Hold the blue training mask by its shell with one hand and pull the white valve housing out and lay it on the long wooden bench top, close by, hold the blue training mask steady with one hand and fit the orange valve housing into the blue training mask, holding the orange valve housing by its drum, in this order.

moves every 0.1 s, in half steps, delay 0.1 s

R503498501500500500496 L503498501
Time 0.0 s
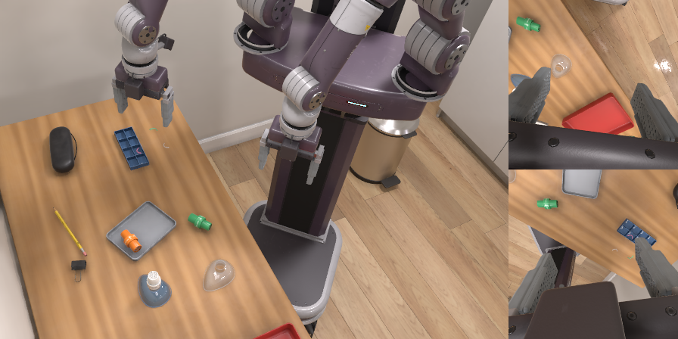C549 R458705457500600500405500531094e491591485 L536709429500600500595500470094e570596453

R504498494497500503500 L497498499503496501500
R507498481492498510489 L491500495506492504500
R510498458482498519500 L480502489510484508500
R512496435472496526482 L469506481516474510500
R513494426466496526500 L463506477520472511500
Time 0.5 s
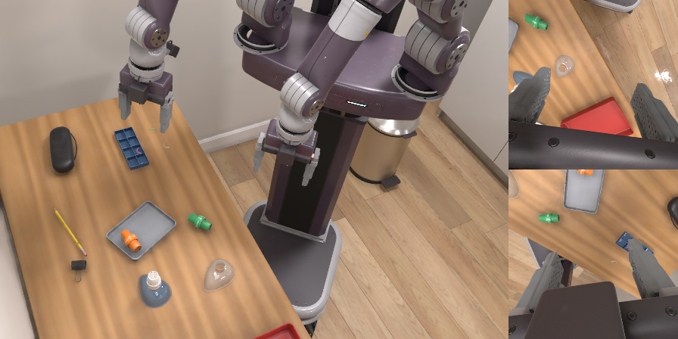C549 R459705450490599491405494530065e493591484 L532709428496600506598505479094e570598450

R512494431467498524500 L464504479518474511500
R512494440467498519500 L468502482516476510500
R513492441467498519500 L468502482516476510500
R515492441468498517486 L466502483517474512500
R516492438467498515500 L461504476519470513500
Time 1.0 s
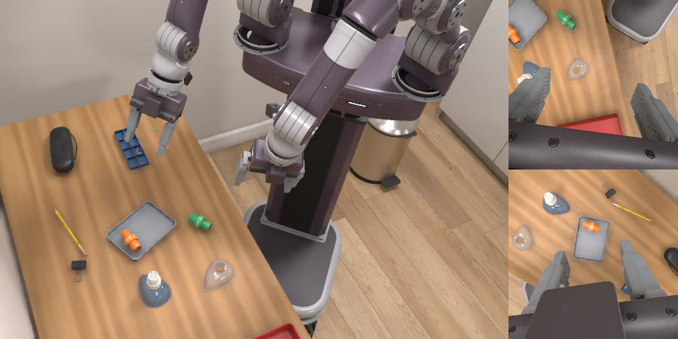C549 R461704433472589463407483532048e499591482 L522711422485597520599515505094e567605442

R516494438466498513500 L454504471524466513500
R516494438466498511500 L448506469524464515500
R523494426472498502500e541566536 L436506461531456519500e496522477
R531494405482496484500e527554512 L420506450538444525500
R538494404491492476500 L411508444545436526500
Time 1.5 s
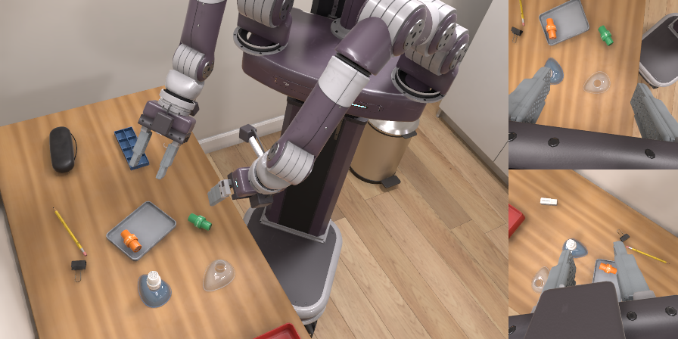C549 R465703415467574442407486535047e502599479 L506712413462587533588521543094e564614432

R530496425496492477500 L405506436546434528500
R518502457500494485500 L410508438543436527500
L417504443538442525500
L433500454531450521500
L448500462525458517500
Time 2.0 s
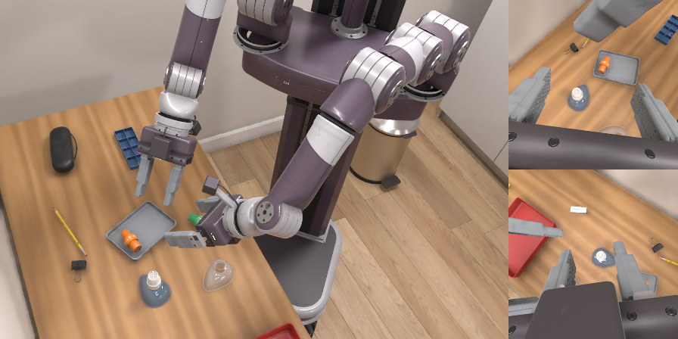C549 R470703401480577439405500531047e501602473 L482715397428562532547509588094e561635421

R503498503 L461498472517468514500
L474500481511478510500
L488500488507488506500
hold
hold
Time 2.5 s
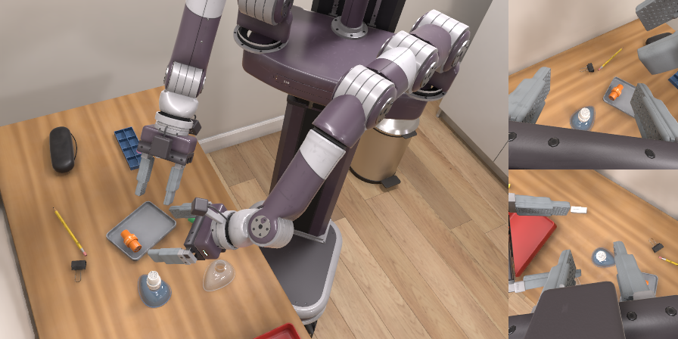C549 R470703401480577439405500531047e501602473 L474715391418552523527500596094e559644420

hold
hold
hold
R503496503
L503496503
R505496502 L504496505
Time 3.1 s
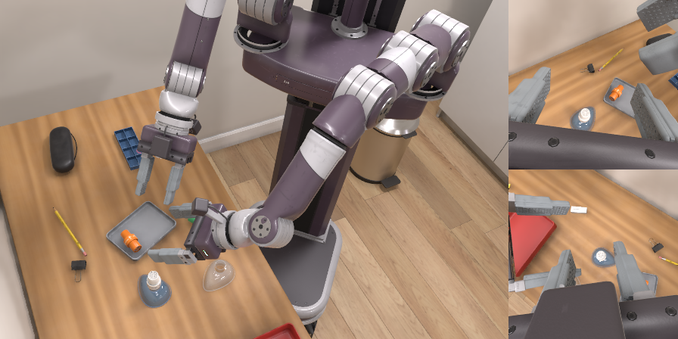C549 R470703401480577439405500531047e501602473 L474715391418552523527500596094e559644420

hold
hold
hold
R503500501 L503500501
R503508501e498510496 L503508501e500512500
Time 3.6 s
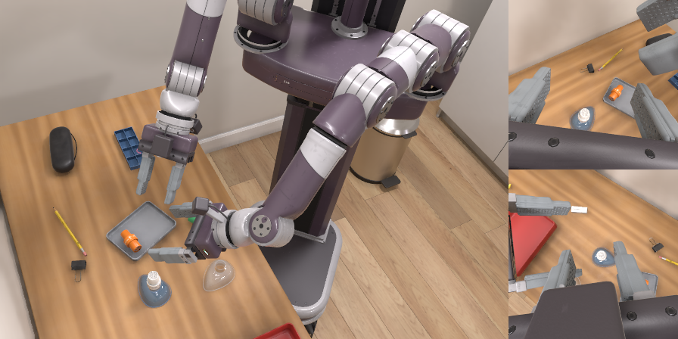C549 R470703401480577439405500531047e501601473 L475715391418552523527500596094e559644420

R503518503e499520498 L503518501e500522500
R503526503e499530498 L503526501e500532500
R501534502e499538498 L503534503e500540500
R503544501e498546496 L503544503e500546500
R503546501e498546495 L503546501e500548500
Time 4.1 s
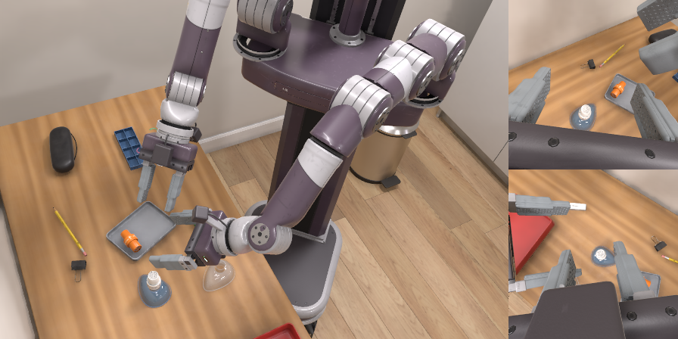C549 R470710401480577439405500531047e501607473 L475722391418552523527500596094e559650420

R503540501e498542496 L503540501e500544500
R503536503e499540498 L503538501e500542500
R503534503e499536498 L503532503e500538500
R503536501e499540498 L503534503e500540500
R503540501e499544498 L503540501e500544500
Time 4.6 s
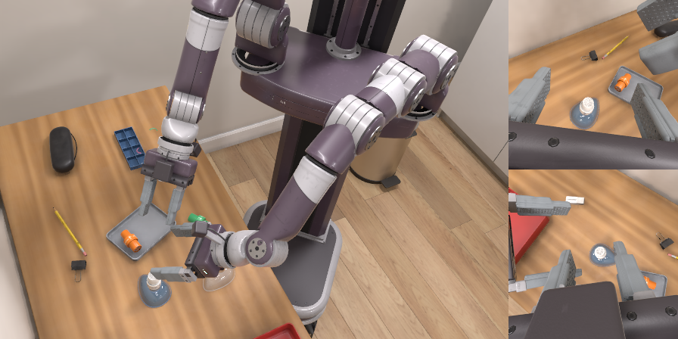C549 R470721401480576439405500531047e501618472 L475733391417552523527500596094e559661419

R503534501e499538498 L501536502e500542500
R501534502e499538498 L501536502e503540501
R502538504e500542500 L503536503e500540500
R503538503e499542498 L503538503e500540500
R503532501e499536498 L503532501e500536500
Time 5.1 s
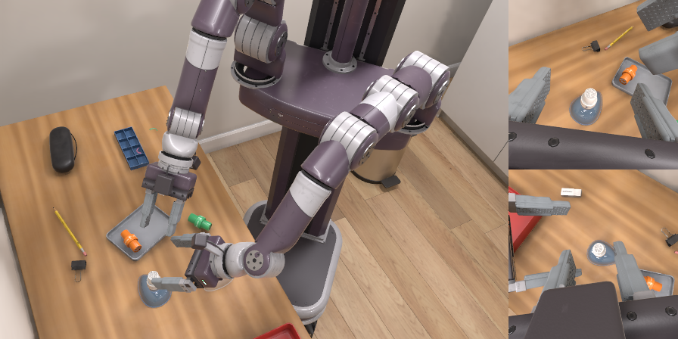C549 R470732401480577439405500531047e500629472 L475744391418552523527500596094e559672420

R503528501e499532498 L503528501e500534500
R503528501e499532498 L503528501e500534500
R503528501e499532498 L503528501e500534500
R503530501e499534498 L503530501e503534501
R503532503e499536498 L503532501e500538500
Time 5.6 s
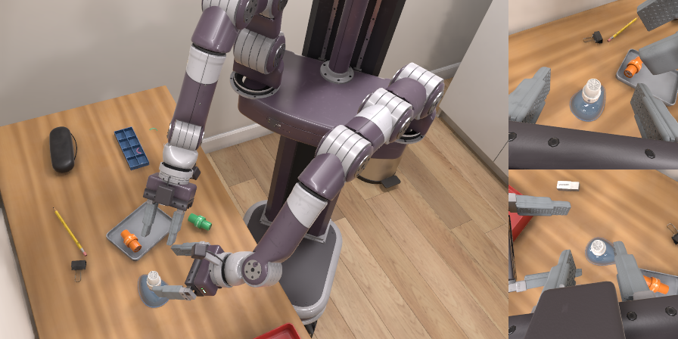C549 R470741401480577439405500531047e501638472 L475753391418552523527500596094e559681419

R503534501e499536498 L503534501e500538500
R503530501e499534498 L501530502e503534501
R501532502e499536498 L502532504e500536500
R501532502e500536500 L503530503e500536500
R503536501e499540498 L503536501e502542499
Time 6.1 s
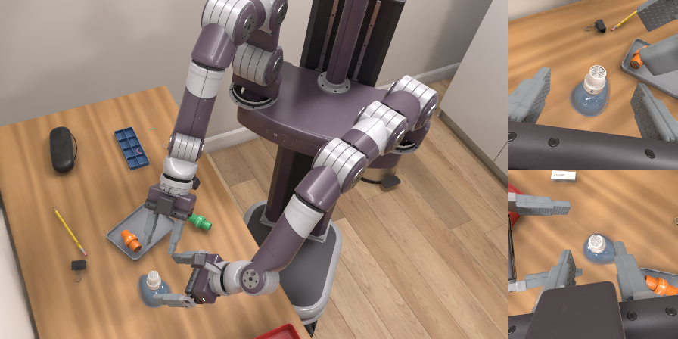C549 R470750401480577439405500531047e501647472 L475762391418552523527500596094e559690420

R503538501e499542498 L503538501e500544500
R503540501e499542498 L503540501e500544500
R503538501e499540498 L503538501e502542499
R503532501e500538500 L503534501e503538501
R503526503e502532504 L503526501e501532502
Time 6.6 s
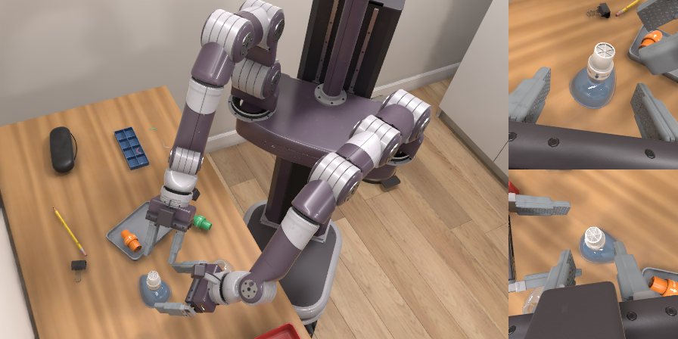C549 R470761401480577439405500531047e501658472 L475773391418552523527500596094e559701420

R502516504e502522504 L502516504e500522500
R501506502e500512500 L502506504e499512503
hold
L503500501
hold
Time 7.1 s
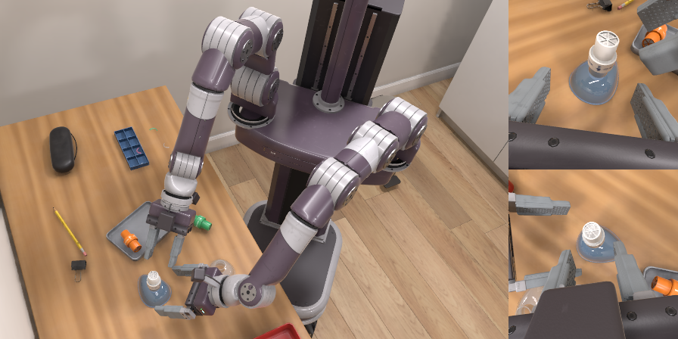C549 R470764401480577439405500531047e501663473 L475776391418552523527500596094e559705420

hold
R499512494 L489510509
R496524486 L474520516501498502500
R494528483 L466524518
R494524483 L466524513
R497522484 L470520511
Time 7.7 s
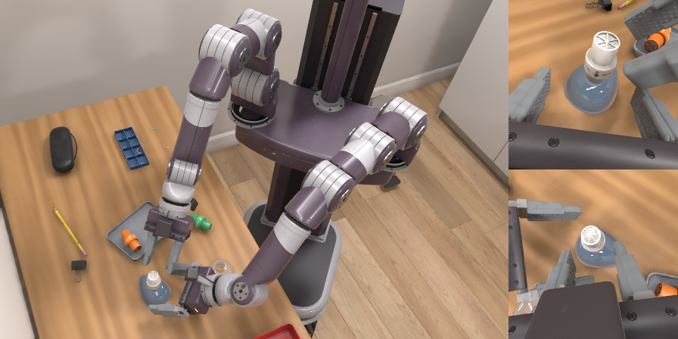C549 R469768399480577439405500531047e499666470 L470780394417551523526499597094e557710421

R498520486 L476518511498500501494
R498518486 L487510506
R498516486 L496502502500498500460
R499514487 L501500502500498500460
R498512490 L503498501498500501490
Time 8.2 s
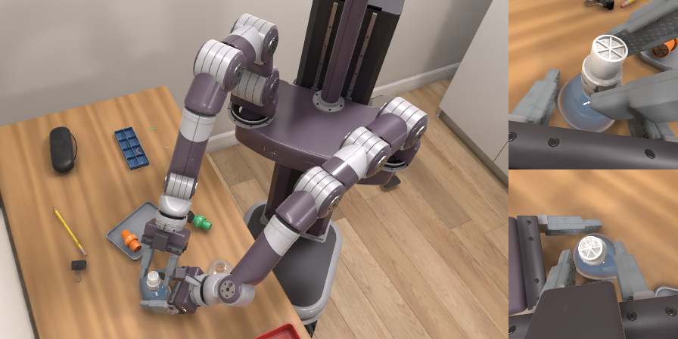C549 R468774394480577439405500531047e497672465 L464783395417551522526500597072e554717423

R499508494 L503498501498500501490
L503498501500500500490
hold
R503496501500500500491
hold
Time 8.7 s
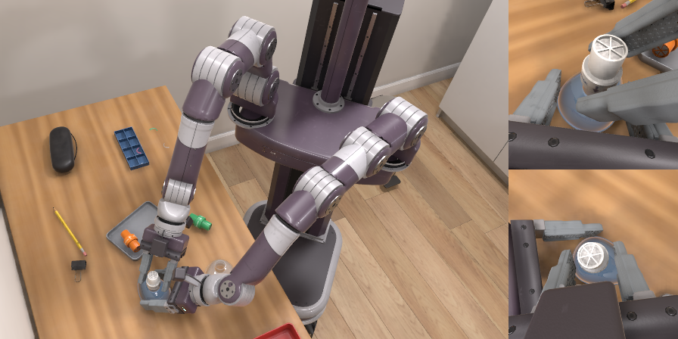C549 R467776392480577439405500531047e497674463 L464783395417551522526500597072e554717423

hold
hold
R501498502500500500462
hold
hold
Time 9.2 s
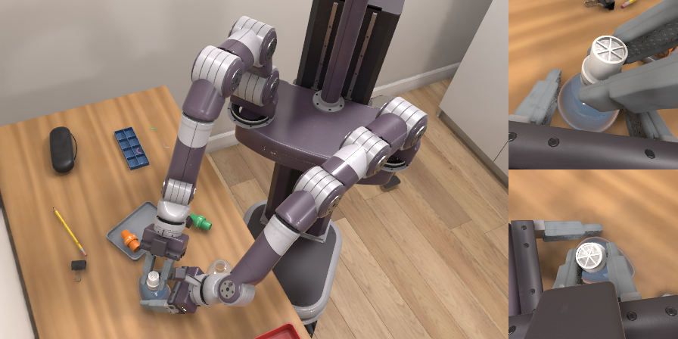C549 R467776392480577439405500531031e497674463 L464783395417551522526500597072e554717423

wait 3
R503492501
R503484501
R503474501
R503466503
R503460503
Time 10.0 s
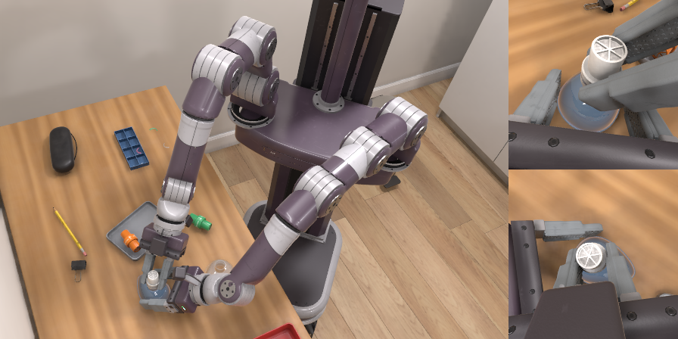C549 R467775392480577439405500531031e497672464 L464782395417551522526500597071e554716423

R503456501
R503468501
hold
hold
hold
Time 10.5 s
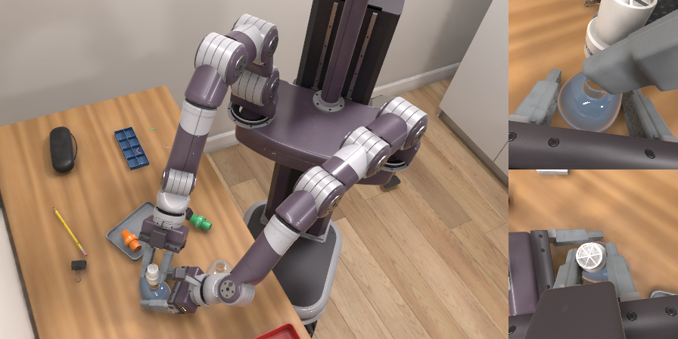C549 R467768392480577439405500531031e498667466 L464783395417551522526500597071e554717423

R509492520
R515486537
R515482544495510494500
R514482540491522484500
R509484524487534475500
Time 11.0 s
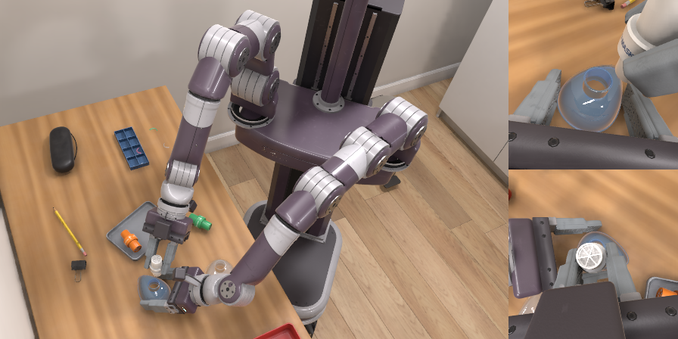C549 R469766398480576438406502533031e500665470 L464783395417551522526500597071e554717423

R505488511483546468500
R503488507479558463500
R502486510476566461500
R500486511472568458500
R500488511470566452500
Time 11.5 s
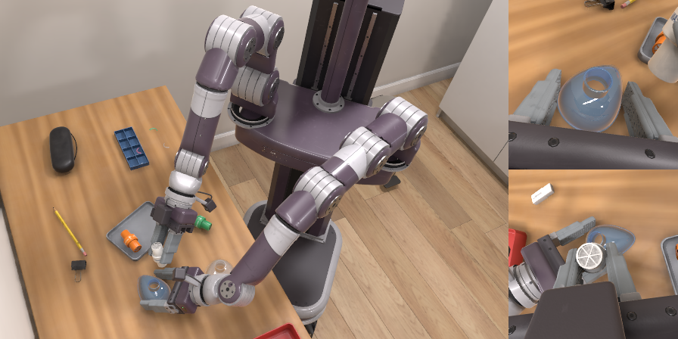C549 R470762402473572436436536568031e503662474 L464783395417551522526500597071e554717423

R500490511468562449500
R501490513466560450500
R500494513468564453500
R500496513469568455500
R500498513468570458500
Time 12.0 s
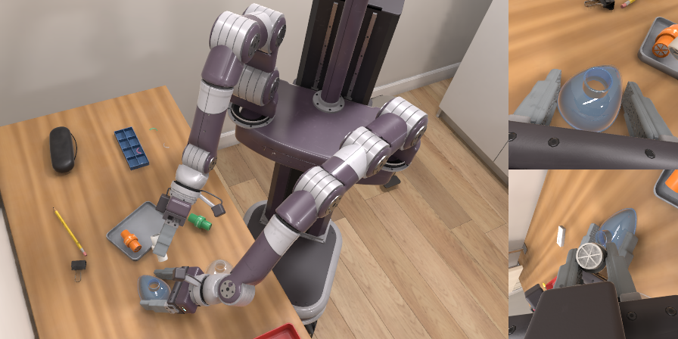C549 R469760405465567434505571570031e505661476 L464783395417551522526500597071e554717423

R502502514466568458500
R505506515465568457500
R507510516463566457500
R510514517462566460500
R512516517462568460500
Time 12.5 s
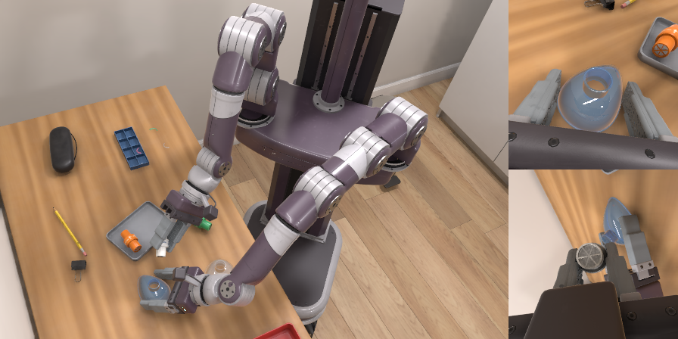C549 R470762409451564440567571521031e509663475 L464783395417551522526500597071e554717423

R515520518460568461500
R521524521458568462500
R523526522459568464500
R527530525460566465500
R529530524463562471500
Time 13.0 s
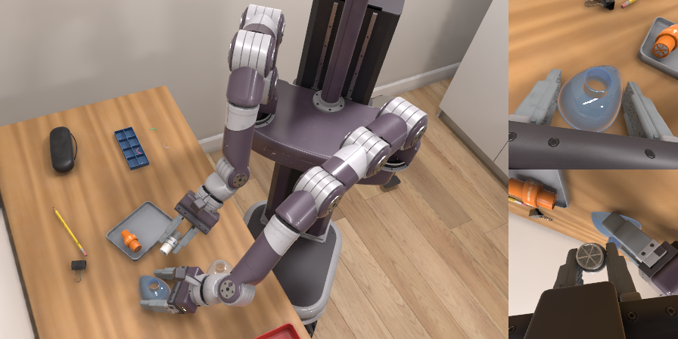C549 R474768414439563451578537451031e514668471 L464783395417551522526500597071e554717423

R528528523465556476500
R524526520471548480500
R521528517478536486500
R511536510488520492500
R506542504
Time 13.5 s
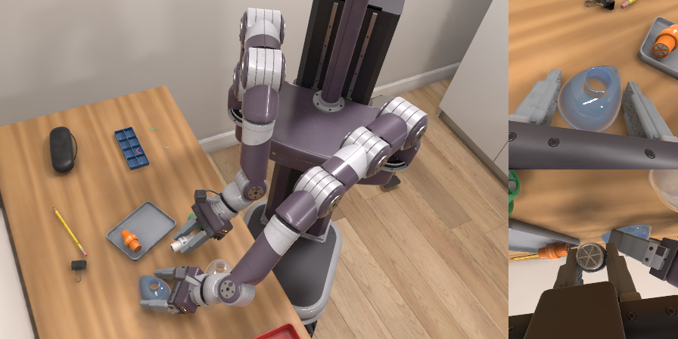C549 R481776420432564464549502413031e520675467 L464783395417551522526500597071e554717423

R503536501
R503522501
R502510504
R501502502
hold
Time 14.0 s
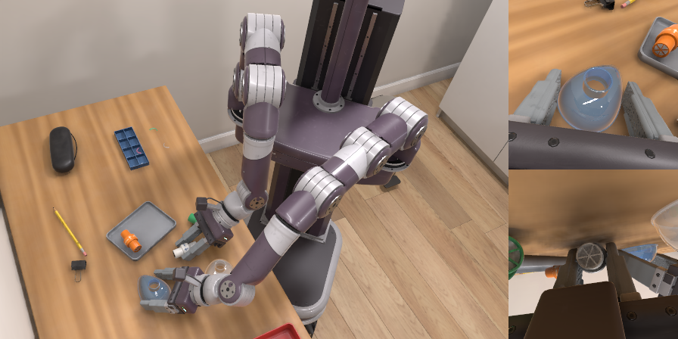C549 R481784420432564465546500411031e521681463 L464783395417551522526500597071e554717423

hold
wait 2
R500498500499502498500
hold
R500498500500500500500
hold
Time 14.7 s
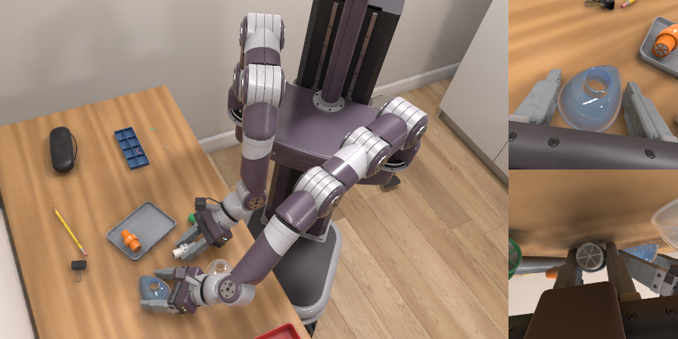C549 R481784420432564465546500411031e521681463 L464783395417551522526500597071e554717423

hold
R503498501500500500516
hold
hold
hold
R503488503
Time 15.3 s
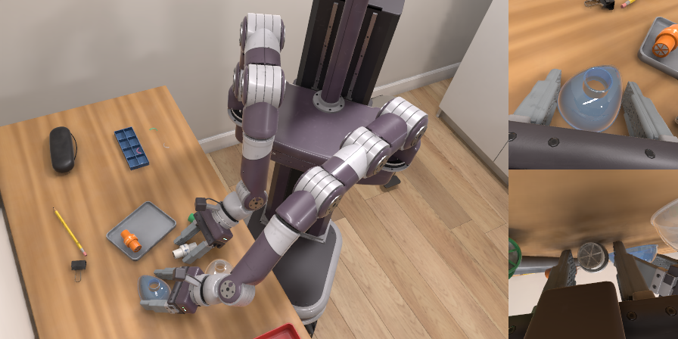C549 R481784420432564465546500411047e521681463 L464783395417551522526500597071e554717423

R507472506
R505452506500504500500
R499438507499512498500
R482440504500524496500
R461458502499540494500
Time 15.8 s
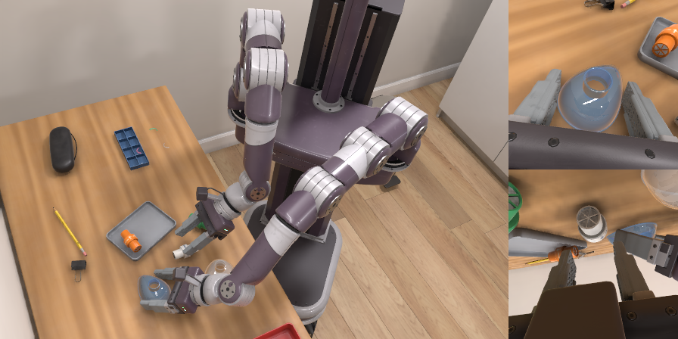C549 R481774421431565468541499409047e521674467 L464783395417551522526500597071e554717423

R444472501498556490500
R433476502497568488500
R428482506498576486497
R430492510498582486500
R437502511498580486500
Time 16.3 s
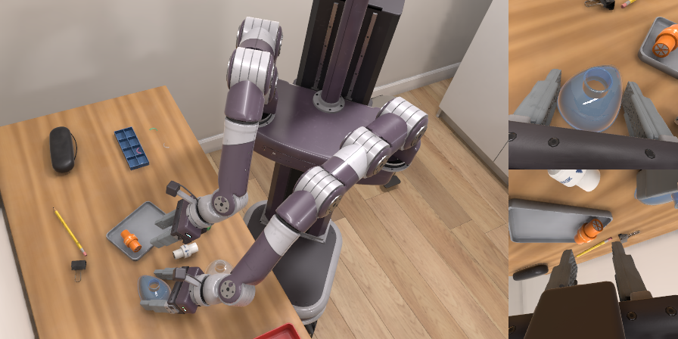C549 R464768422432573508484496401044e513670461 L464783395417551522526500597071e554717423

R445512510498574486500
R457518506497562488500
R467518504497550493500
R477512502498538495500
R486508502498526496500
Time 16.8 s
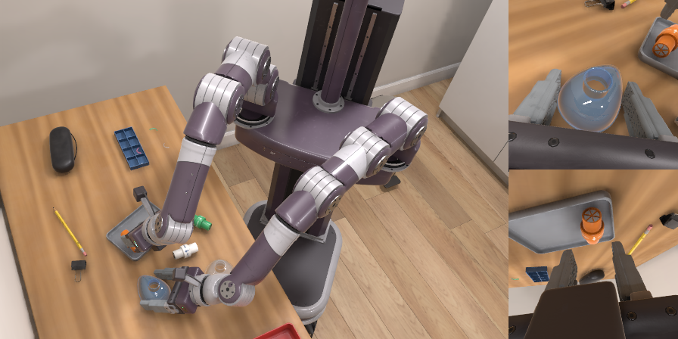C549 R452772423456580541431499427044e498680450 L464783395417551522526500597071e554717423

R494504501499514498500
hold
R501498502
hold
hold
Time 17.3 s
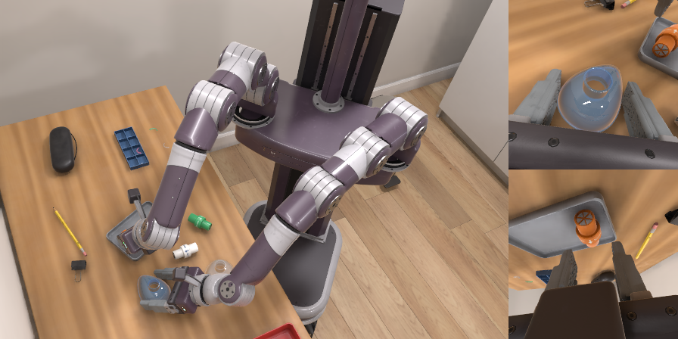C549 R450773423461581544425500434044e494684448 L464783395417551522526500597071e554717423

R498510510
R497522517
R495530518500498500500
R498532514
R502528510
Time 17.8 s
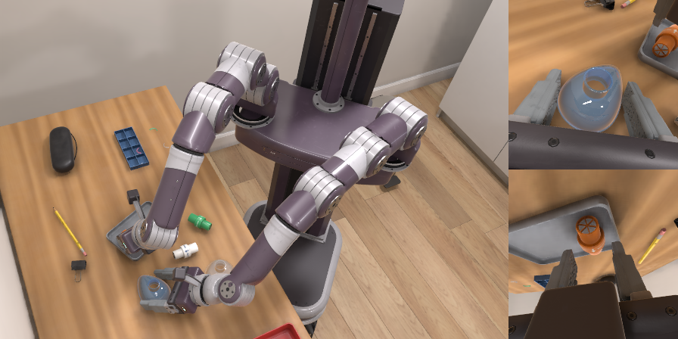C549 R449778426461581544425500433044e493685449 L464783395417551522526500597071e554717423

R505520506
R508512507
R510506508
R510508507
R506514504
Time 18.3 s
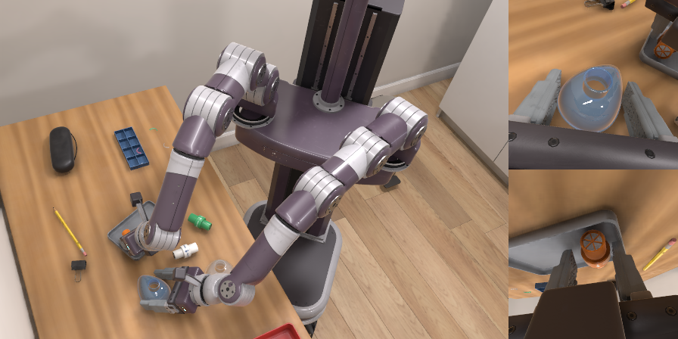C549 R450782427460581544426499433044e493687448 L464783395417551522526500597071e554717423

hold
hold
hold
R501498502500500500496
hold
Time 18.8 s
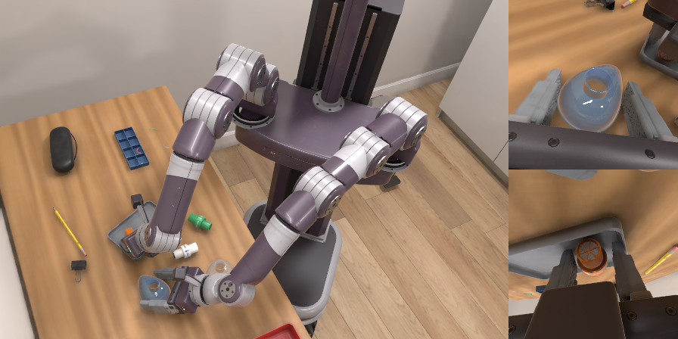C549 R450784428461581544426500433044e493689448 L464783395417551522526500597071e554717423

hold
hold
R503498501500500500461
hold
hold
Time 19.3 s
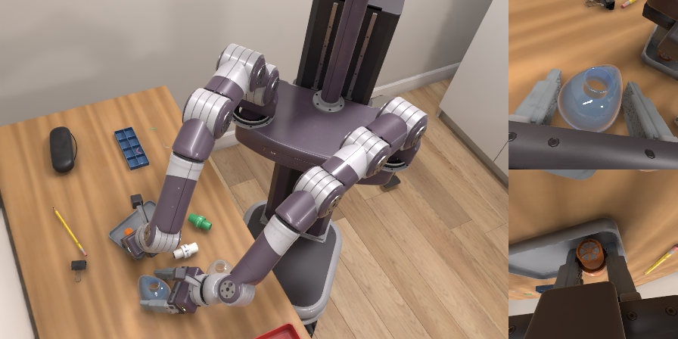C549 R450784428461581544425500433030e493689448 L464783395417551522526500597071e554717423

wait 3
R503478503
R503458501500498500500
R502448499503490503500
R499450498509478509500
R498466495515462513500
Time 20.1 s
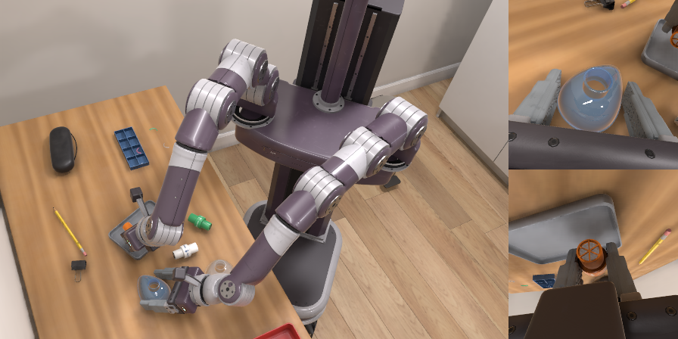C549 R450776427457580543429500429031e495684450 L464783395417551522526500597071e554717423

R496482491518448516500
R496488486523436521500
R497488484527428525500
R498486481530424528500
R499486478532422532500
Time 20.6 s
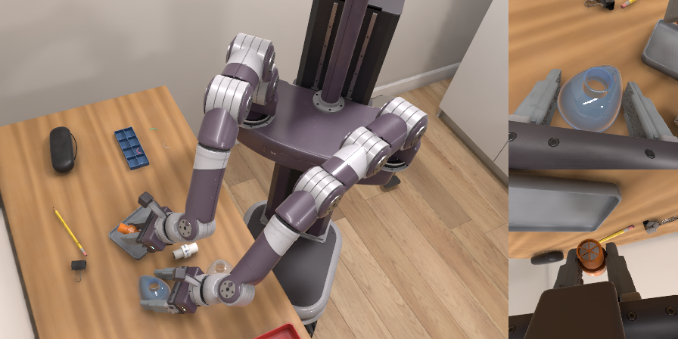C549 R448772424425562525476509403030e503681451 L464783395417551522526500597071e554717423

R501486478535424534500
R503486477536426536500
R504484476538430540500
R509484476541432543500
R510486478543436546500
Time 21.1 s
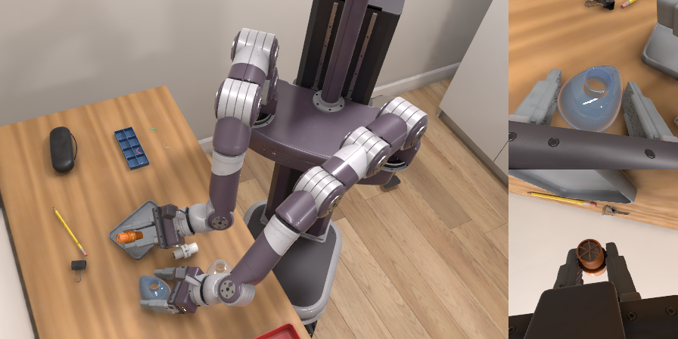C549 R448768418407532483531544416030e508684453 L464783395417551522526500597071e554717423

R510486478544438548500
R512486477546442552500
R512488479547446555500
R514488478548450557500
R514488478549452559500
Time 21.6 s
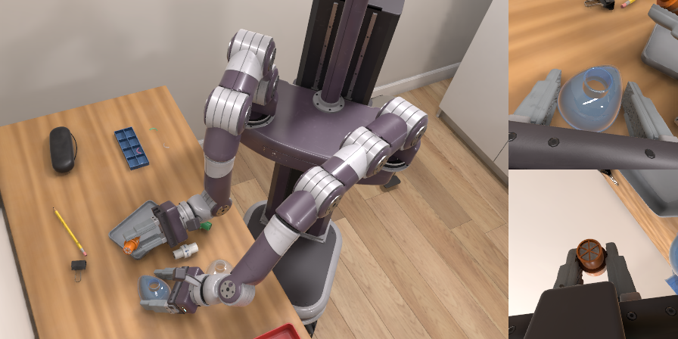C549 R451765411418508443533588465030e503691454 L464783395417551522526500597071e554717423

R515488480550454561500
R516490482550456561500
R515492484550460561500
R515494484550462561500
R516494482550458561500
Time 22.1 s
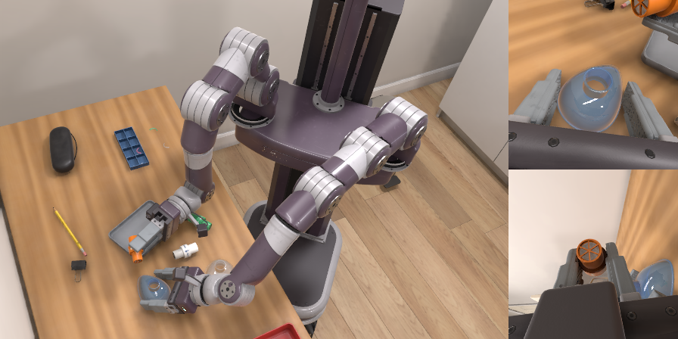C549 R455763406444503417484598514030e491693458 L464783395417551522526500597071e554717423

R517496484550450561500
R518496485547446560500
R517496488544446559500
R517500488544446559500
R517500490542444558500
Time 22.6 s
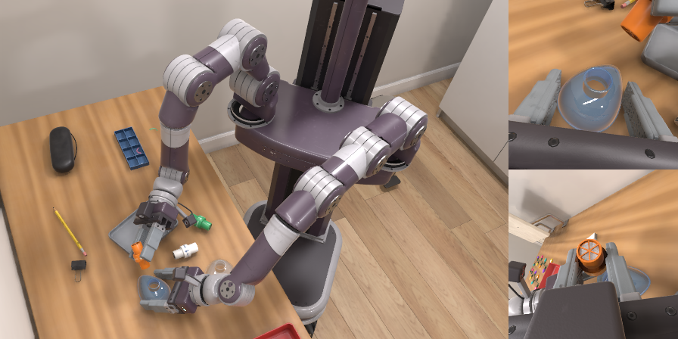C549 R459763401480520404427562529030e482685467 L464783395417551522526500597071e554717423

R516498493536438556500
R515500493532434551500
R514500496526436548500
R512500497523438542500
R508498499518446536500
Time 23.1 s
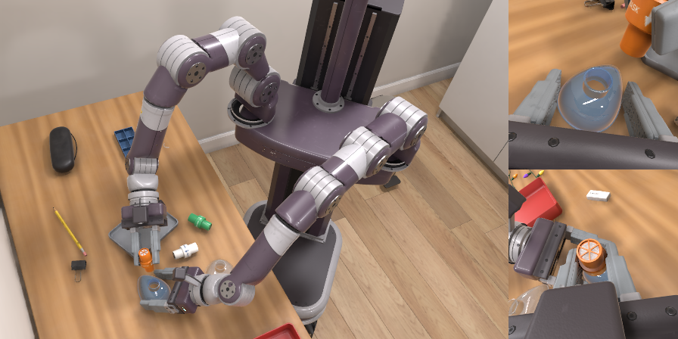C549 R464764399517546413402515488030e479676472 L464783395417551522526500597071e554717423

R507500497515458528500
R514504478510474517500
R521508460506488508500
R517514466502496504500
R510516482
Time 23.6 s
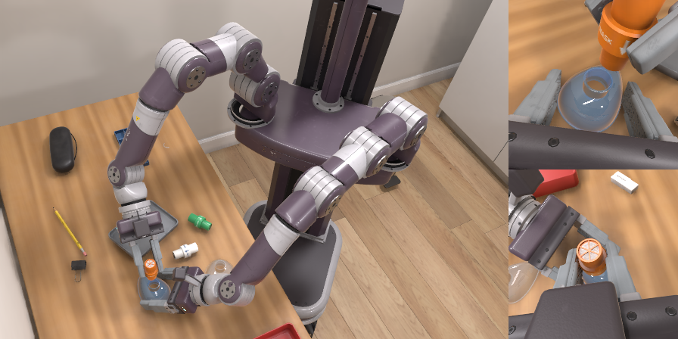C549 R467766393531559426407500462030e478675468 L464783395417551522526500597071e554717423

R503512497
L502498504
hold
hold
R505502502
R505506502
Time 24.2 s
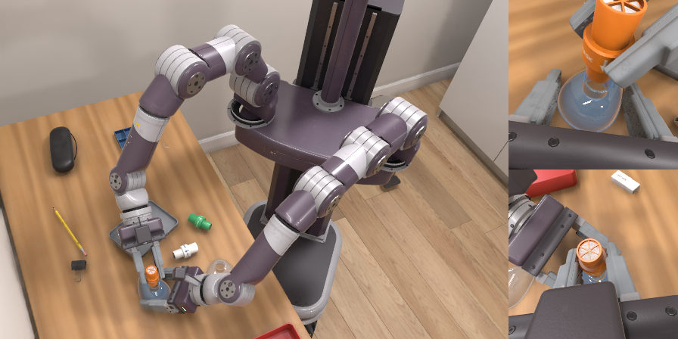C549 R468768391530559425407500462030e478677466 L464783395417551522526500597071e554717423

hold
R503500501
L503498501
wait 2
R502500504
R502502504
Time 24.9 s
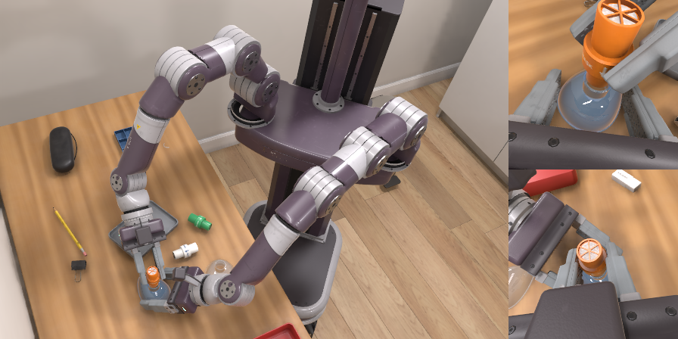C549 R468769392530559425407500462030e478678465 L464783395417551522526500597071e554717423

R501506502
R503508501
R503508501
R503506501
R501504502
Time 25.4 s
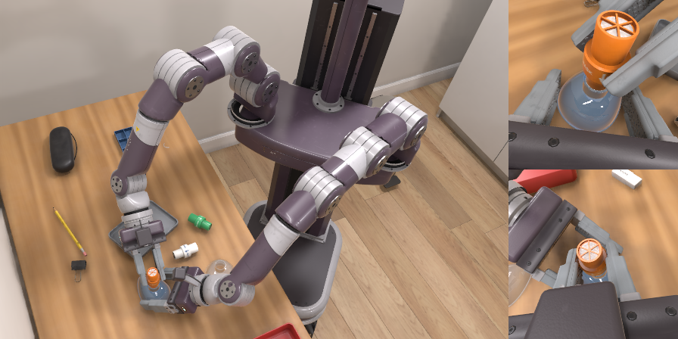C549 R468771392530559425407500462030e477680465 L464783395417551522526500597071e554717423

hold
hold
hold
R501506502
R501514502
R502520504
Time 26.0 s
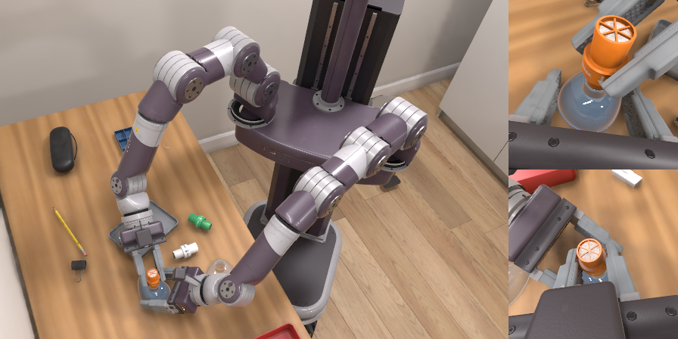C549 R468772392531559425407500462030e477680464 L464783395417551522526500597071e554717423

R501522502
R501524502
R503526501
R503524501
R501516502503500501500
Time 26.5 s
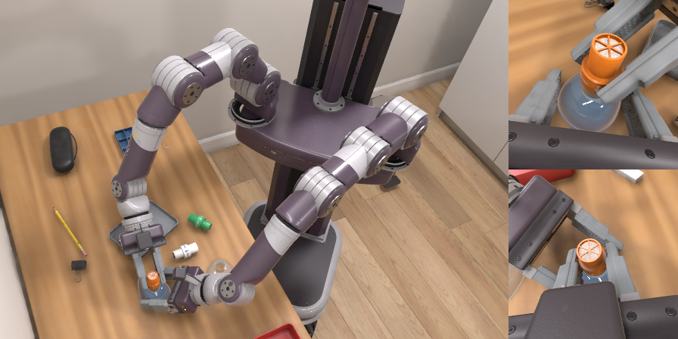C549 R468775392531558425407500462030e476684463 L464783395417551522526500597071e554717423

R501512502
R501506502
R501500502
R501494502
hold
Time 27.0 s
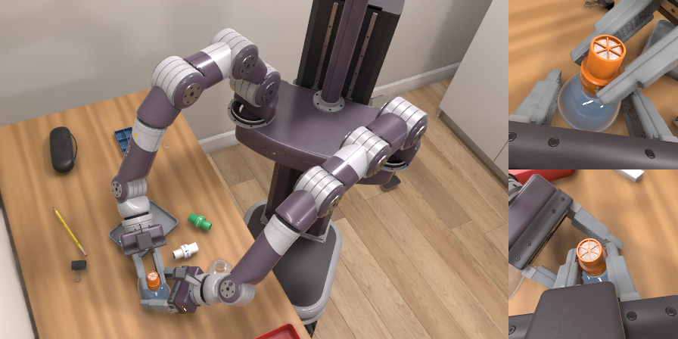C549 R468775392531558425407500462030e476683464 L464783395417551522526500597071e554717423

R503492503
hold
hold
R502496504
R502500504500500500510 L503502501500500500523
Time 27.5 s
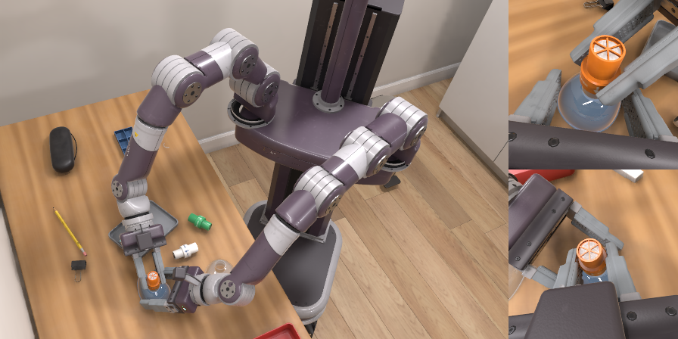C549 R468775392530559425407500462030e477682464 L464783395417551522526500597071e554716423

hold
hold
hold
R501496502 L505498502
R498488510 L513490499
R493476523 L526480495
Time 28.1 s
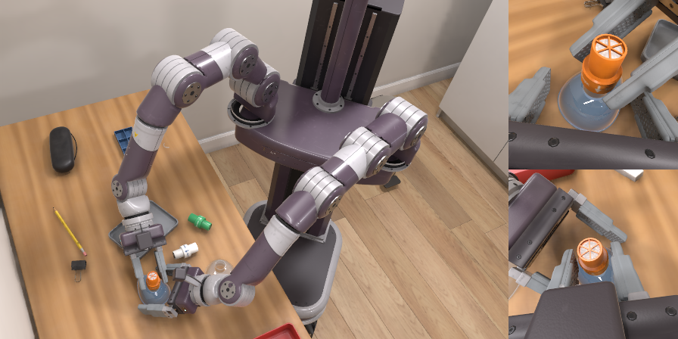C549 R468775392530559425407500463040e476683464 L464783395417551523526500597094e554717423

R490460535500498500503 L540464491
R488448545500498500512 L550454490
R485434549 L554442489
R484428547500500500504 L554438489
R488440536 L542446492
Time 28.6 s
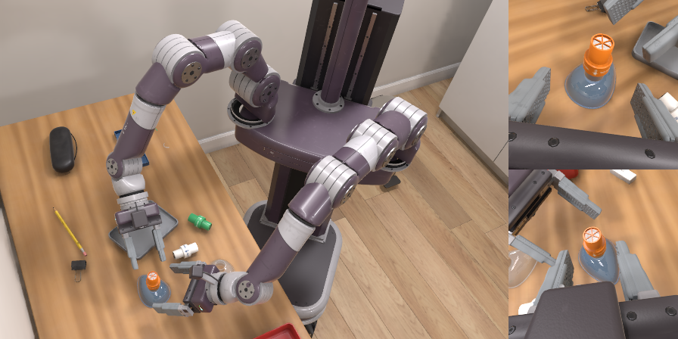C549 R464764401530559425407500462052e477673472 L474774393417551522526500597094e559703420

R493458523 L528462494
R498480510 L514482498
R499492503
L503498501
hold
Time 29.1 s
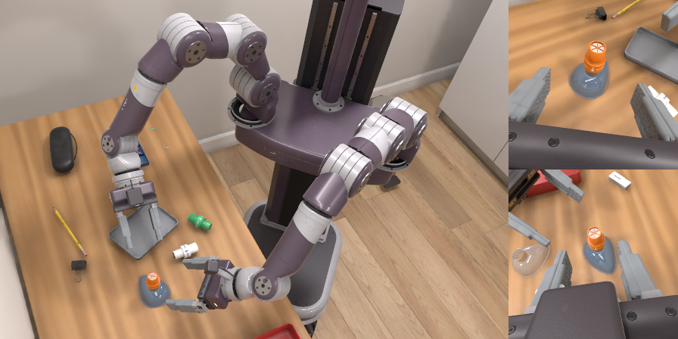C549 R462755407531559425407500462056e478666478 L481766391417551522526500597094e563694420

hold
hold
R505498502
L503498501
hold
hold
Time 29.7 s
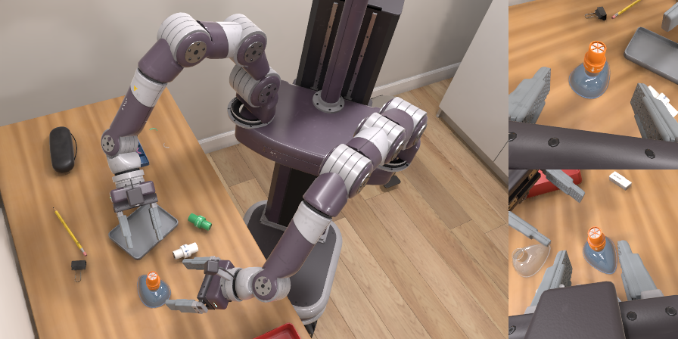C549 R462755407531559425408500462056e479666478 L481766391417551522526500597094e563694420

hold
hold
hold
hold
hold
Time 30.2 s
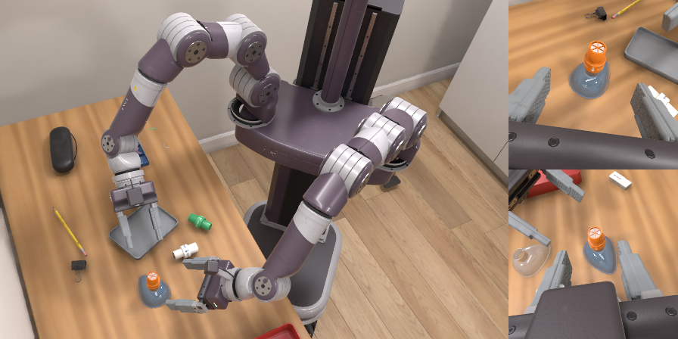C549 R462755407531559425408500462056e479666478 L481766391417551522526500597094e563694420

hold
hold
hold
hold
hold
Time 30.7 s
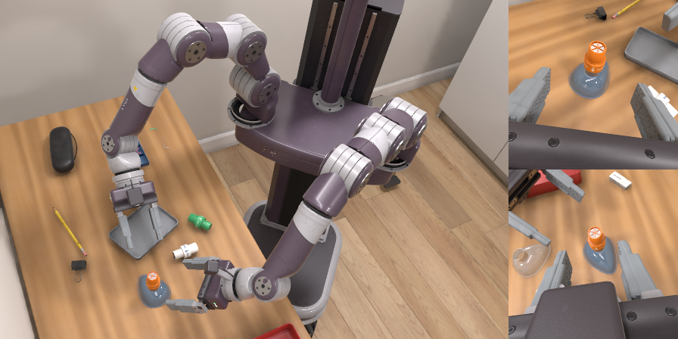C549 R462755407531559425408500462056e479666478 L481766391417551522526500597094e563694420

done
